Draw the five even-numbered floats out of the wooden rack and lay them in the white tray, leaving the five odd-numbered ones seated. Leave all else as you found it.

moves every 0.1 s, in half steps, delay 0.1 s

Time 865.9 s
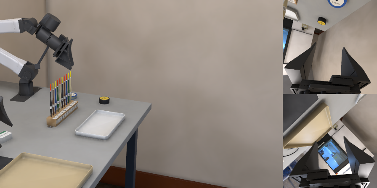C520 R404647545586550512520447582075 L427637710584554498494513599075

hold
L501498496500502500500
L502494490501504503480
L506486474502510505500
L507476453502516505460
L511466433503520503500
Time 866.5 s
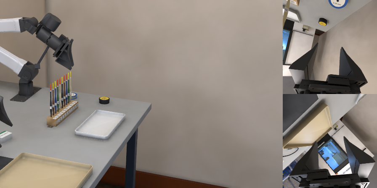C520 R404647545586550512520447582075 L428637708583556496497512599055

L512460419506524502479
L507458409508528501500
L495460402509528499500
L488466410511526500500
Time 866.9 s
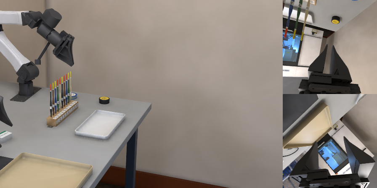C520 R404647545586550512520447582075 L430630692581557484513509599014

L490474425514522503500
L494488448514516503500
L496500466
L498504484504504500500
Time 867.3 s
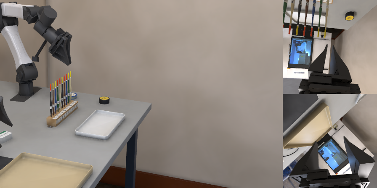C520 R404647545586550512520447582075 L429625677577559477527502596014

hold
hold
L501500496
L509502493496498500500
L515504489489498502500
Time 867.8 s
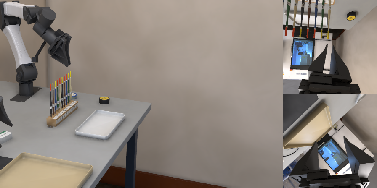C520 R404647545586550512520447582075 L428626675577560477529500596014

L518506486484498502500
L518508488484496502500
L512508492
hold
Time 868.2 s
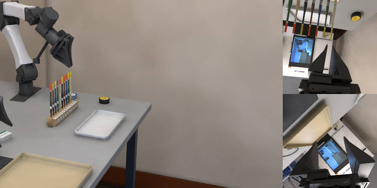C520 R404647545586550512520447582075 L431626673577558473527509596014

hold
hold
L503514499
L503522499497498501500
L503532499
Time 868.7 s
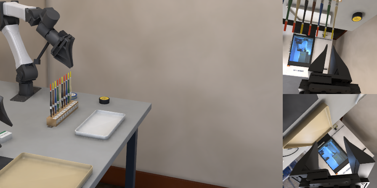C520 R404647545586550512520447582075 L432627673577558472527510596014

L503536499
L503534499
L502528501
L500522500497500497500
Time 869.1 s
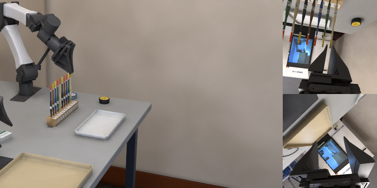C520 R404647545586550512520447582075 L432634673577558473526510596014

L500518500
hold
hold
hold
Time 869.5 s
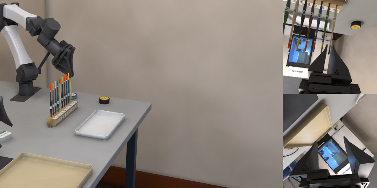C520 R404647545586550512520447582075 L432637673577557473526511596014

L500502500500500500486
hold
hold
L500502500
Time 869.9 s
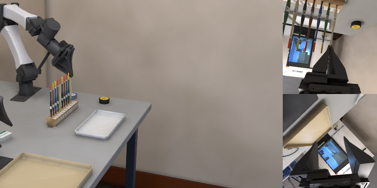C520 R404647545586550512520447582075 L432637673577557472526511596003

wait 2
L501490503
L501478503
L500464504
L500454506
L504450506
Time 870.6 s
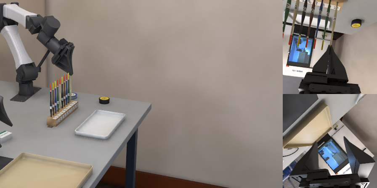C520 R404647545586550512520447582075 L432634673577557472526511596003

L509452504499498504500
L523466490492490516500
L535480475481482527500
L545498466475474537500
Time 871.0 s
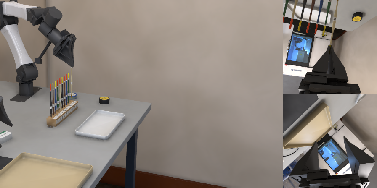C520 R404647545586550512520447582075 L434625673576559473524514596003

L545512466471470542500
L547524467472468545500
L547530467472466545500
L552534466474464546500
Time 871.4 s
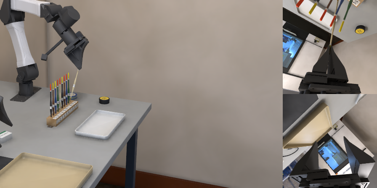C520 R404647545586550512520447582075 L443627666564573474499535594003

L555536463473464548500
L562542462475464548500
L566548457475464548500
L567554453475466548500
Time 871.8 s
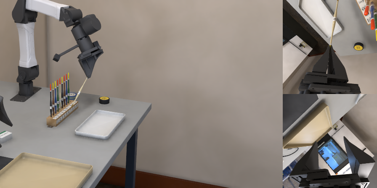C520 R404647545586550512520447582075 L454634659546584472466546582003

L566558450472466549500
L562558451472466551500
L557556453472468551500
L551552457474466550500
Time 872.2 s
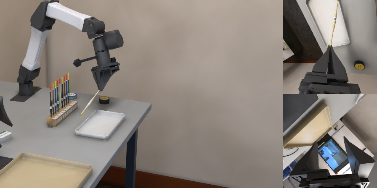C520 R404647545586550512520447582075 L467645649526590464435544562003

L545550466477466549500
L537548476480466546500
L530546484482470540500
L520538488489478530500
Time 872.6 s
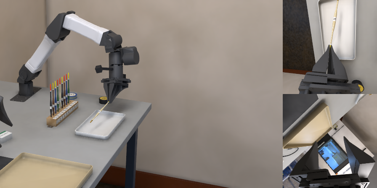C520 R404647545586550512520447582075 L477654642508588452412529539003

L513528494493486519500
L507516498
L504510500498498506500
hold
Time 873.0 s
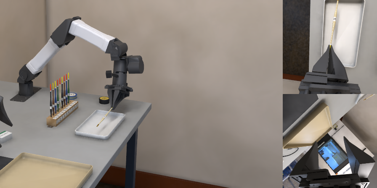C520 R404647545586550512520447582075 L479658640502585448406519528003

hold
L506510502499496504500
L509518504496494505500
L511530504493492506500
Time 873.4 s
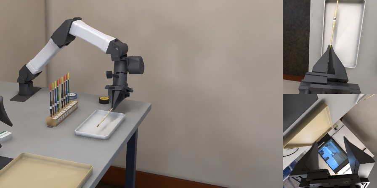C520 R404647545586550512520447582075 L479659640501585448406518528003

L509544505493490508500
L506554507495490509500
L504556506496492509500
L505548504
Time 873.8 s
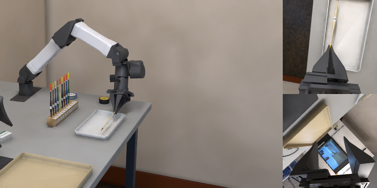C520 R404647545586550512520447582075 L482664641502583445404517522003

L504536501498496506511
L500524500
hold
L497514503499500504500
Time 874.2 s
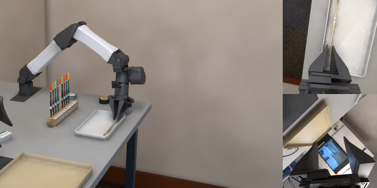C520 R404647545586550512520447582075 L483669641502583444403516520014

hold
hold
L497502501499500502500
L495488502503502499500
L486464508508508486500
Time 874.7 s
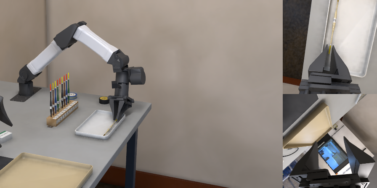C520 R404647545586550512520447582075 L482669641502583444403516520014

L479438516515516472500
L470420516521526457500
L460416515526532450500
L448424519528536451500
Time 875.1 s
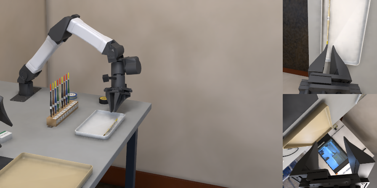C520 R404647545586550512520447582075 L478660644512587453411530534014

L442434523529536453500
L435438529531538452500
L428436532533536453500
L422432534533536453500
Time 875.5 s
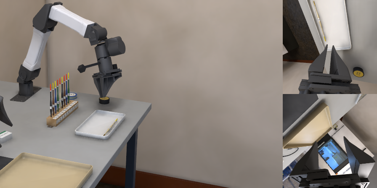C520 R404647545586550512520447582075 L466647648530589466435545561014

L421430534531536452500
L422438534531536452500
L424448535529536451500
L429458535529536451500
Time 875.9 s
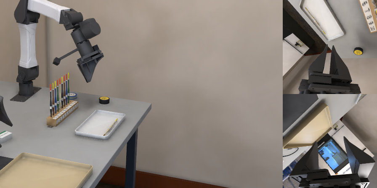C520 R404647545586550512520447582075 L451634655550583475467545583014

L433464534529536451500
L437466529531536452500
L443470525531536454500
L451480522529534458500
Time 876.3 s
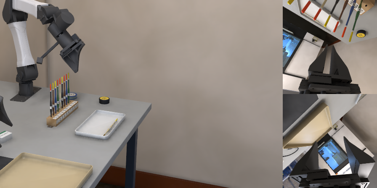C520 R404647545586550512520447582075 L438627660568569476501531595014

L458490520528532461500
L469502514521524474500
L483510506513514483500
L493510502
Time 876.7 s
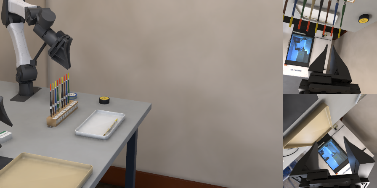C520 R404647545586550512520447582075 L430626664577558473524513596014

hold
hold
hold
L498508499
L496518499
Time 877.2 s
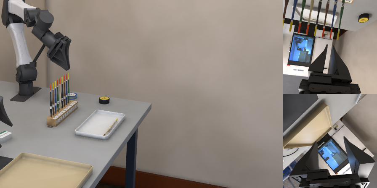C520 R404647545586550512520447582075 L429627664577557473526511596014

L496530499500502500500
L501534498
L501536496497500501500
L502532494
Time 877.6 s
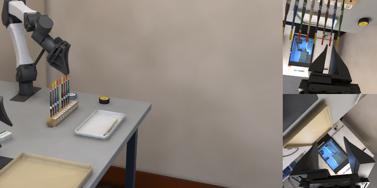C520 R404647545586550512520447582075 L429633664577558472526511596014

L501526496
L501520498
L500514500
hold
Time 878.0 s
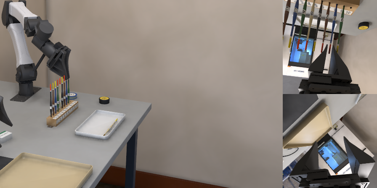C520 R404647545586550512520447582075 L429637663577558472526511596014

hold
L500502500500500500486
hold
hold
hold
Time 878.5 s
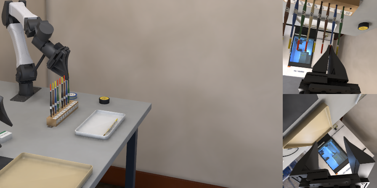C520 R404647545586550512520447582075 L429637663577558472526511596003

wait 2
L499492502
L500478506
L499462508
L498452510
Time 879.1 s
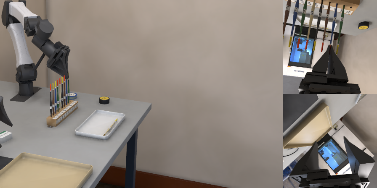C520 R404647545586550512520447582075 L429635663577558472526511596003

L503448510499500502500
L508448507498498506500
L524464494490488515500
L538486478480478529500
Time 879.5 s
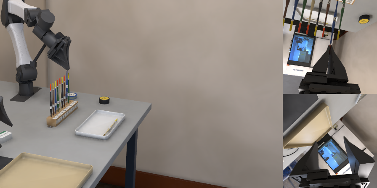C520 R404647545586550512520447582075 L430626664576559472525514596003

L547510473474470539500
L549520472472466545500
L551526474470464544500
L552530475470462544500
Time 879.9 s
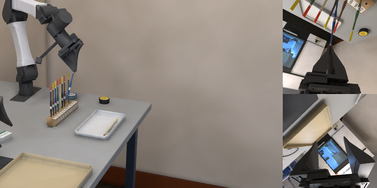C520 R404647545586550512520447582075 L440628659564572474500534594003

L551534479472462545500
L553534480473460548500
L559540480473462548500
L568546479471462547500
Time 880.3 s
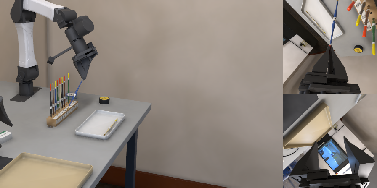C520 R404647545586550512520447582075 L450634654548584473465546582003

L573552479471464547500
L574552475471466549500
L566552472469466548500
L556552470469466548500
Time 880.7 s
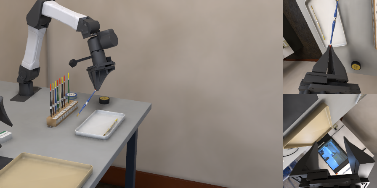C520 R404647545586550512520447582075 L464644649528589464434545560003

L549548474472466551500
L545544477472466549500
L540540485476466546500
L531538491480468541500
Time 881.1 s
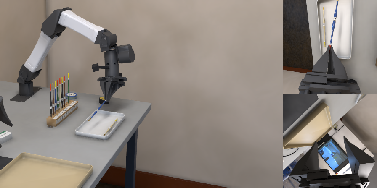C520 R404647545586550512520447582075 L473652644511587451411530535003

L524534494486476531500
L514530497492486521500
L509518499496494511500
hold
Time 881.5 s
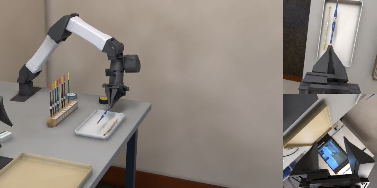C520 R404647545586550512520447582075 L477658643502584445403516521003

L504504500
hold
L504506500
L504514500
L503526499
L503540499
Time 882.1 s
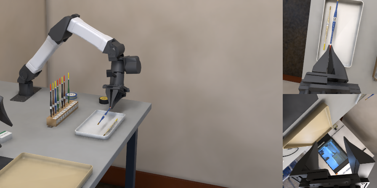C520 R404647545586550512520447582075 L477659643502584445403515520003

L499554502499496504500
L497556501
L495548502500498504511
L497532501
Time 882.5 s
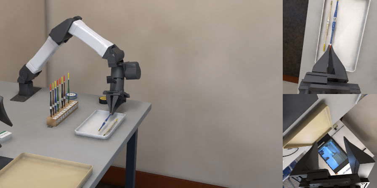C520 R404647545586550512520447582075 L478666643503583445403516519003

hold
hold
hold
hold
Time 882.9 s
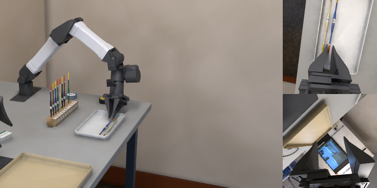C520 R404647545586550512520447582075 L478668643503583445403516519014

L497502503501500503500
L497490503503502499500
L490468505509510487500
L488444508515516472500
L476424508521524457500
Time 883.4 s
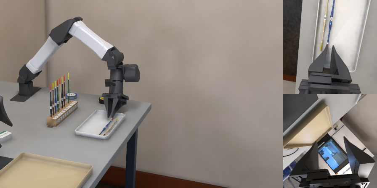C520 R404647545586550512520447582075 L476667644503586448405518524014

L459422508523532451500
L446428507528536451500
L444436511531536452500
L438436510533536453500
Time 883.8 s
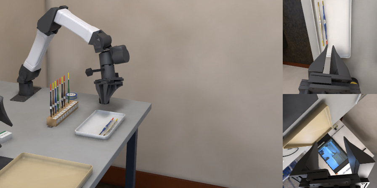C520 R404647545586550512520447582075 L469653645521589460421540547014

L434434511532538455500
L426432514531538454500
L422434519531536454500
L419440522531536454500
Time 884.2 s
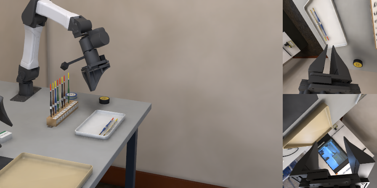C520 R404647545586550512520447582075 L456640646540587471450547573014

L421444521531536454500
L425454523529536453500
L432462521529536453500
L439470519529536453500
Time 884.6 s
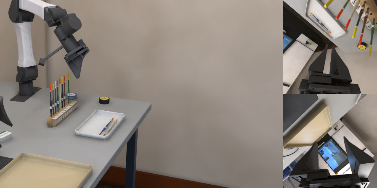C520 R404647545586550512520447582075 L441630650560577476484541590014

L447474516531536454500
L452482514530536456500
L458488509528532461500
L471502508521522474500
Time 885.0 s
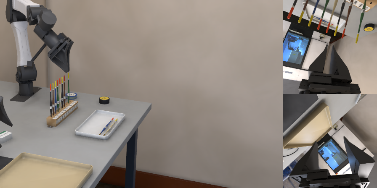C520 R404647545586550512520447582075 L430625653574562474517521596014

L483510506513514483500
L492510503
L497504501
hold
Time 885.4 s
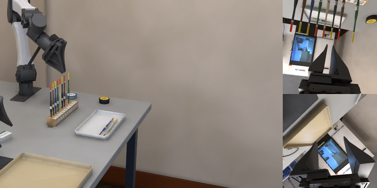C520 R404647545586550512520447582075 L427627654577558472526511596014

hold
L499508502
L498518499
L498530499
L501534498498502499500
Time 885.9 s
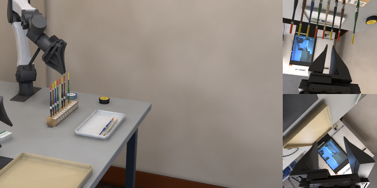C520 R404647545586550512520447582075 L426629653577558472526511596014

L501536498
L499532497
L500526500
L502518501
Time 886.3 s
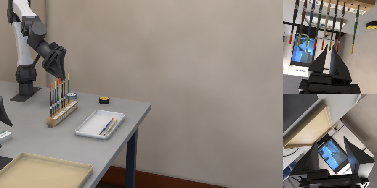C520 R404647545586550512520447582075 L426635653576558471527512596014

hold
hold
hold
L500502500500500500486
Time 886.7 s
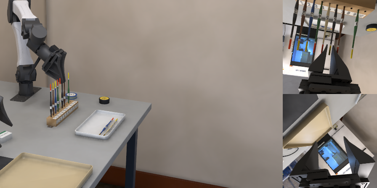C520 R404647545586550512520447582075 L426638653577557471527512596014

hold
hold
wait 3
L499490504
L500476506
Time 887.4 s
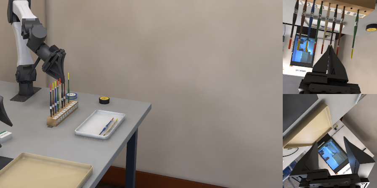C520 R404647545586550512520447582075 L426638653577557471527512596003

L502460507
L502450507
L503446508497500501500
L508448507496496505500
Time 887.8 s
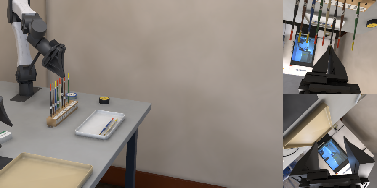C520 R404647545586550512520447582075 L427631653577558471527512596003

L525464501490488515500
L542484491480478529500
L549510484475470537500
L547524484473466543500
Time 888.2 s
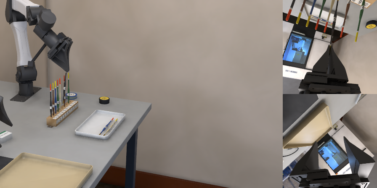C520 R404647545586550512520447582075 L433626653572564473515524596003

L546530488472464545500
L549530489470460544500
L551532490470460544500
L553534490472460545500
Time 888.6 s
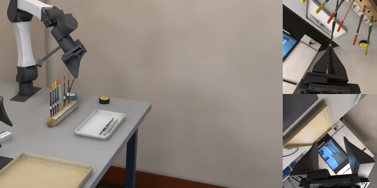C520 R404647545586550512520447582075 L442632650558578475482542589003

L557536490471462547500
L564540490471462547500
L568544490471464547500
L571548489471466549500
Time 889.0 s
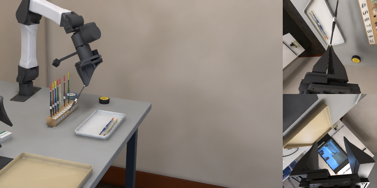C520 R404647545586550512520447582075 L453639648539587470448548571003

L563550488471468549500
L554550487471466549500
L546546488472466549500
L543544489472464549500
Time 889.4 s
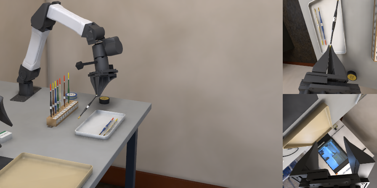C520 R404647545586550512520447582075 L465648645520589458421540548003

L534538494476466546500
L527536497479468543500
L519530501486476531500
L513526501492484521500
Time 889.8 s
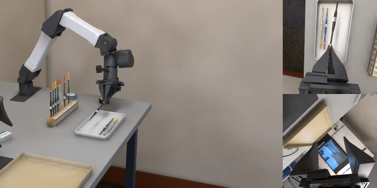C520 R404647545586550512520447582075 L471655644505585447405520524003

L506516500
hold
hold
L504520500497500503500
L504534500
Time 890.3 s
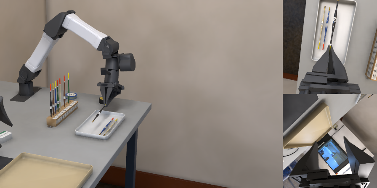C520 R404647545586550512520447582075 L472657644503584446403516520003

L502550501
L499560502497500503500
L499558502
L499546502499500502511
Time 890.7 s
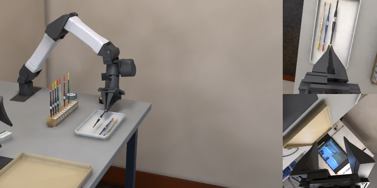C520 R404647545586550512520447582075 L473664644503583445403516519003

L497530501499500502500
hold
L497514503
hold
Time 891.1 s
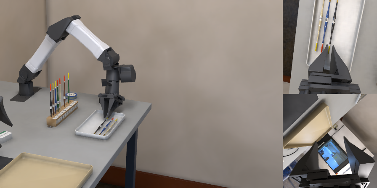C520 R404647545586550512520447582075 L473669644503583444403516519014

hold
L497502503499500502500
L495486502503502499500
L489464502508510486500
L483440504515516472500
L477424498521526457500
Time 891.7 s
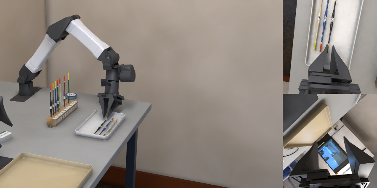C520 R404647545586550512520447582075 L472668644503584447404517522014

L464426495525532452500
L452438497527536452500
L445446503531536454500
L441442503532536455500
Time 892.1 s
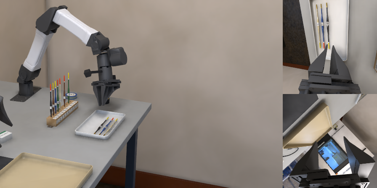C520 R404647545586550512520447582075 L466654643519589458419539544014

L435432503532536455500
L425428501531538454500
L418430501531538454500
L418438501529536453500
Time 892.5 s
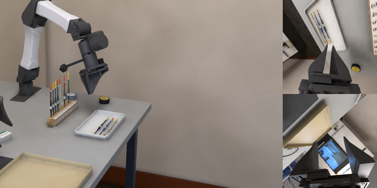C520 R404647545586550512520447582075 L454642643538587469446548570014

L422444502529536453500
L429456505529536453500
L438462506529536451500
L441468507529536451500
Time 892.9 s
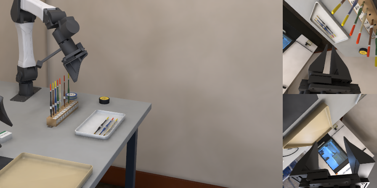C520 R404647545586550512520447582075 L439631642557578474481544588014

L444468506529536453500
L449478504530534456500
L458490503528530461500
L471504502522522472500
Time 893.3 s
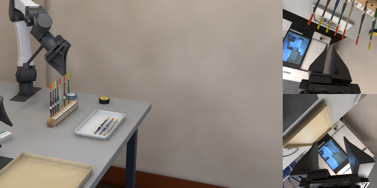C520 R404647545586550512520447582075 L428626643572563473514525596014

L485510501513512483500
L494508500
L497502501500502496500
hold
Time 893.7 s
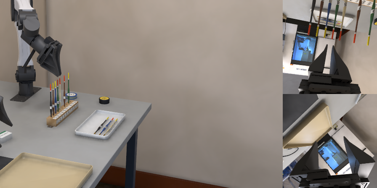C520 R404647545586550512520447582075 L424627643577558472526512596014

hold
L497506501
L495516502500502500500
L496528500
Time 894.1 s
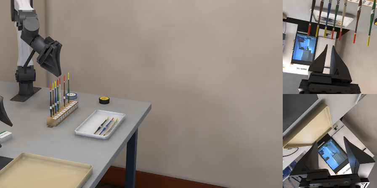C520 R404647545586550512520447582075 L424628643577557471526513596014

L496532499
L498534499497502501500
L499532502
L498524499
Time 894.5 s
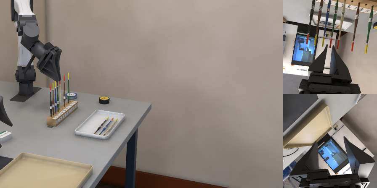C520 R404647545586550512520447582075 L423634643577558471527512596014

L500516500
L500508500
hold
hold
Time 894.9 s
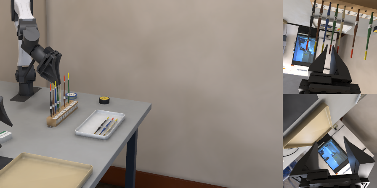C520 R404647545586550512520447582075 L423637643576557470527513595014

L500502500500500500486
hold
hold
hold
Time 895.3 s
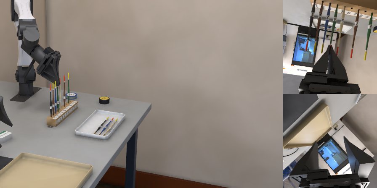C520 R404647545586550512520447582075 L423637643576558470527513595003

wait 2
L502490501
L501478503
L504462501
L506450502
L509444504497500501500
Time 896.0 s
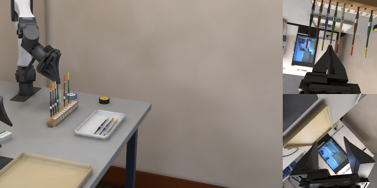C520 R404647545586550512520447582075 L423635643576558471527513595003

L516446504495496502500
L534462500487486512500
L553482497478476524500
L563506497472468534500
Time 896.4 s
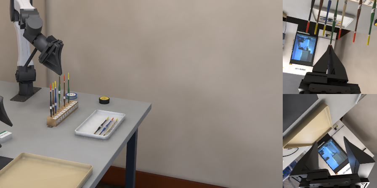C520 R404647545586550512520447582075 L427626644576559471523517596003

L561522498470464538500
L559530501469460542500
L559532503469460542500
L556536504468462544500
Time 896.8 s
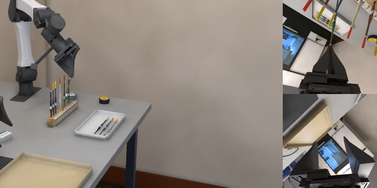C520 R404647545586550512520447582075 L439629644566570475494538592003

L556540504469462546500
L556546504471464549500
L556546504472466549500
L551548507472468551500
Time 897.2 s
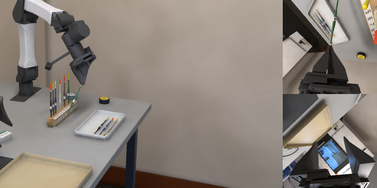C520 R404647545586550512520447582075 L450637644550582473460550577003

L545544505472470551500
L542542503469470552500
L539540498469470552500
L537540499472468551500
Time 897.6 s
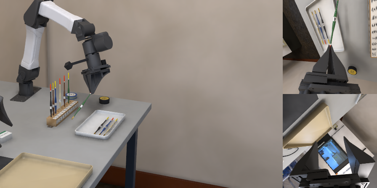C520 R404647545586550512520447582075 L459645645527589463430545556003

L533542502472466549500
L530542505476466546500
L526540506478468541500
L520532503485476528500
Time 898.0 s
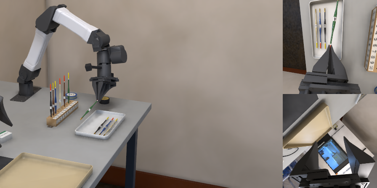C520 R404647545586550512520447582075 L465653645508587451409527532003

L512524502491484518500
L503518503
hold
hold
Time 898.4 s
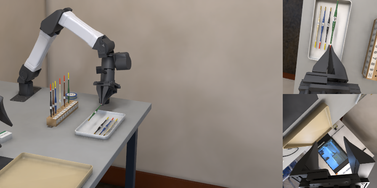C520 R404647545586550512520447582075 L468657646504584445403517520003

L499514502
hold
L499520502
L502526501
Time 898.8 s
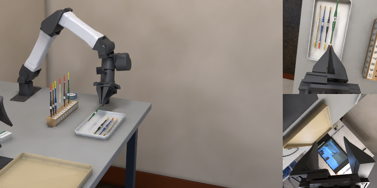C520 R404647545586550512520447582075 L468657646503584445403517520003

L500538500
L500546500
L498552499
L498552499
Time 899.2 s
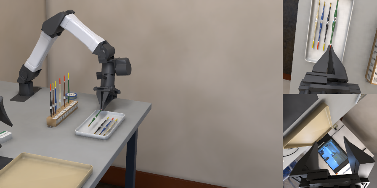C520 R404647545586550512520447582075 L468664646503584445403516520003

L497546501
L495534502499500504512
L497522501
L496514500
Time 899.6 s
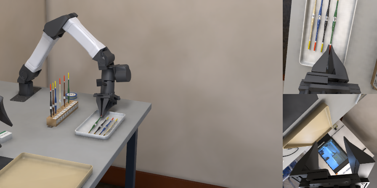C520 R404647545586550512520447582075 L468670646503584445403516519014

hold
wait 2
L496496499
L494480498503504499500
L490458498508510486500
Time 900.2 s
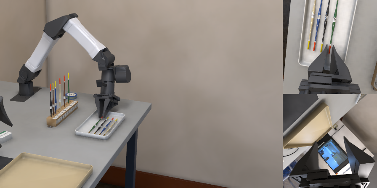C520 R404647545586550512520447582075 L468670645503584445403516520015

L485436494513518471500
L475422488517526455500
L463424486523534451500
L452432486528536451500
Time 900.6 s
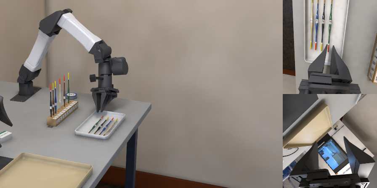C520 R404647545586550512520447582075 L465662645510587452409528531015

L449438489529536453500
L444438489531538454500
L442432489531538454500
L433430489529538453500
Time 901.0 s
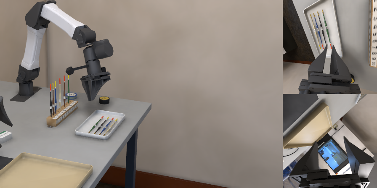C520 R404647545586550512520447582075 L456649641528589464432546558015

L429432490527540452500
L427438489527540452500
L428446487528538451500
L431456491528536451500
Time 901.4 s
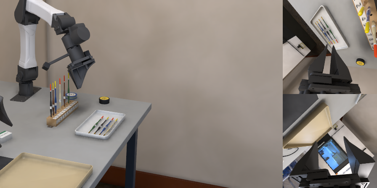C520 R404647545586550512520447582075 L443636638547583469466549580015

L436462493526536450500
L443466493528538451500
L446468494527536452500
L451476494528534455500
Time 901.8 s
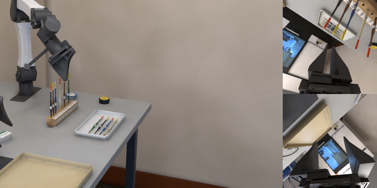C520 R404647545586550512520447582075 L431628635565570470502538593015

L457486494527530459500
L471500497520522471500
L483510500513512483500
L492508499505506491500
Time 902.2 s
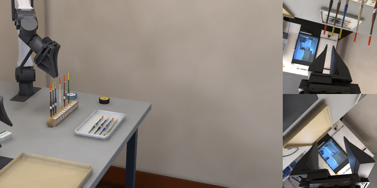C520 R404647545586550512520447582075 L422626634575558467528517594015

hold
hold
hold
L497506501
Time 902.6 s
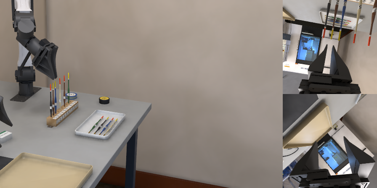C520 R404647545586550512520447582075 L421627634576557467531513594015

L497514501
L497526501
L500534500
L500534500
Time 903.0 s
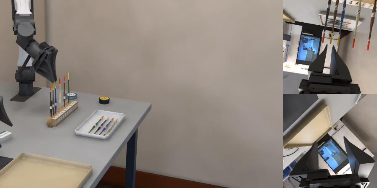C520 R404647545586550512520447582075 L421631634575557467531513594015

L500528500
L499520502
L499516502
L499510502
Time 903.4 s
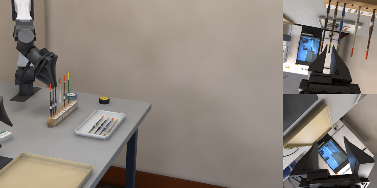C520 R404647545586550512520447582075 L421637634576557467531513594015

hold
hold
L501500503501500498485
hold
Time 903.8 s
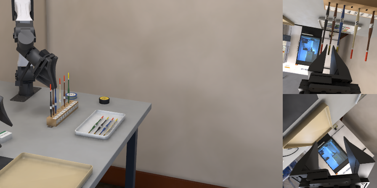C520 R404647545586550512520447582075 L421638634576557467531513594012

hold
L499500502
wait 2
L500490504
L500478504
L500460506
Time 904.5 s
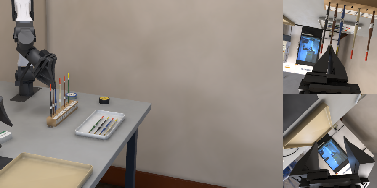C520 R404647545586550512520447582075 L421637634576556467531513594003

L503446508
L508440507498498499500
L515444506497496503500
L538460508489486513500
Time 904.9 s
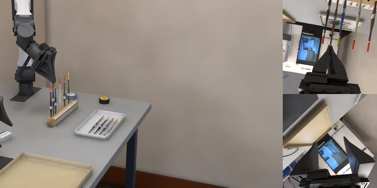C520 R404647545586550512520447582075 L421630634576556467531513594003

L561482508479474522500
L572510508473464532500
L571530510469460537500
L566534512467460541500
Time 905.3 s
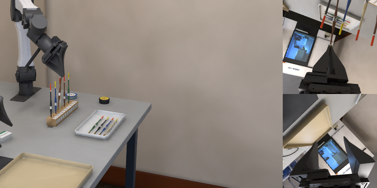C520 R404647545586550512520447582075 L431626636573562470514528595003

L563532514467460541500
L563532516468460544500
L557540518469462546500
L550544519471466549500
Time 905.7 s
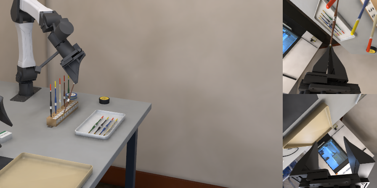C520 R404647545586550512520447582075 L444633638562574473479548585003

L543546517472468551500
L537544516473470554500
L533542515473470554500
L530538511473470554500
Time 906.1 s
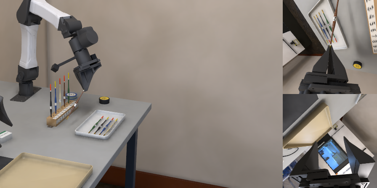C520 R404647545586550512520447582075 L453642642541586469446550567003

L531538510473470554500
L529538509471468553500
L527538513474466552500
L524540516477464549500
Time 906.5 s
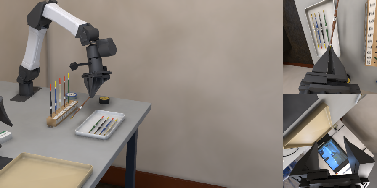C520 R404647545586550512520447582075 L458649644517589458419538545003

L524540516480468541500
L517536511485476528500
L509532505490484520500
L500524504
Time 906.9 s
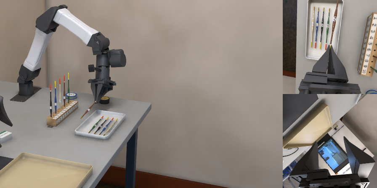C520 R404647545586550512520447582075 L463656646504585448405519524003

L499518502499496508500
hold
hold
L500516500499498502500
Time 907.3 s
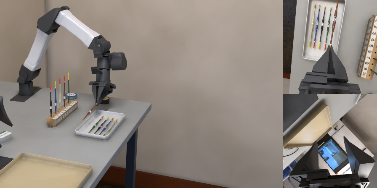C520 R404647545586550512520447582075 L463658647503584446403516520003

L498526499
L497540501500498500500
L497548501
L497554501502498501500
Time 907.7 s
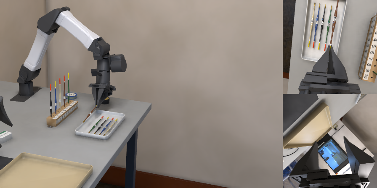C520 R404647545586550512520447582075 L463661646504584446403517520003

L498554499502498501500
L496546500502498501500
L495536502502498501511
L495526502
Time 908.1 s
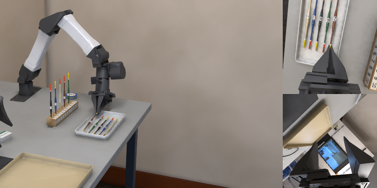C520 R404647545586550512520447582075 L463668646505584446404518519003

L496518500
hold
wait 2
L496502500
L496488500
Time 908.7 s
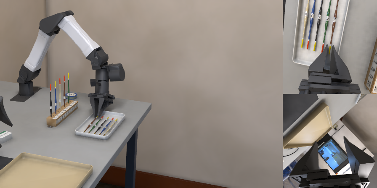C520 R404647545586550512520447582075 L463670646506584446404519519014

L492460503
L492426503500500500521
L492394505
L488382508498500493540
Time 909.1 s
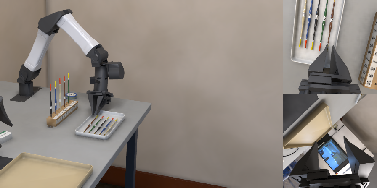C520 R404647545586550512520447582075 L460666648503585447403515519014

L479390516500500496520
L472410522499500497521
L476440523
L483460517
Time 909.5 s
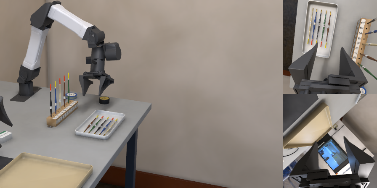C520 R404647545586550512520447582075 L456646650504585447403516519074

L490474509
hold
hold
hold
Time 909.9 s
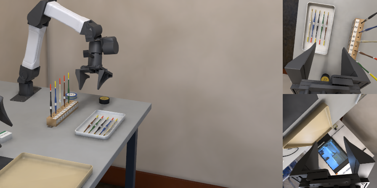C520 R404647545586550512520447582075 L454642652504585447403516518075

hold
hold
hold
hold
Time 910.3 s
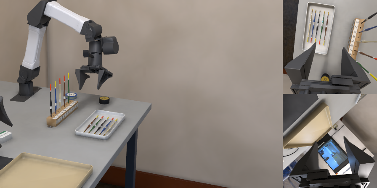C520 R404647545586550512520447582075 L454642652504585447403516518075

hold
hold
hold
hold
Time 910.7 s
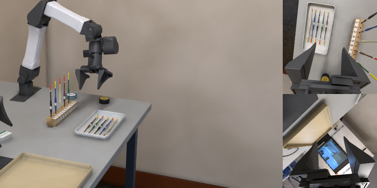C520 R404647545586550512520447582075 L454642652504585447403516518075

done
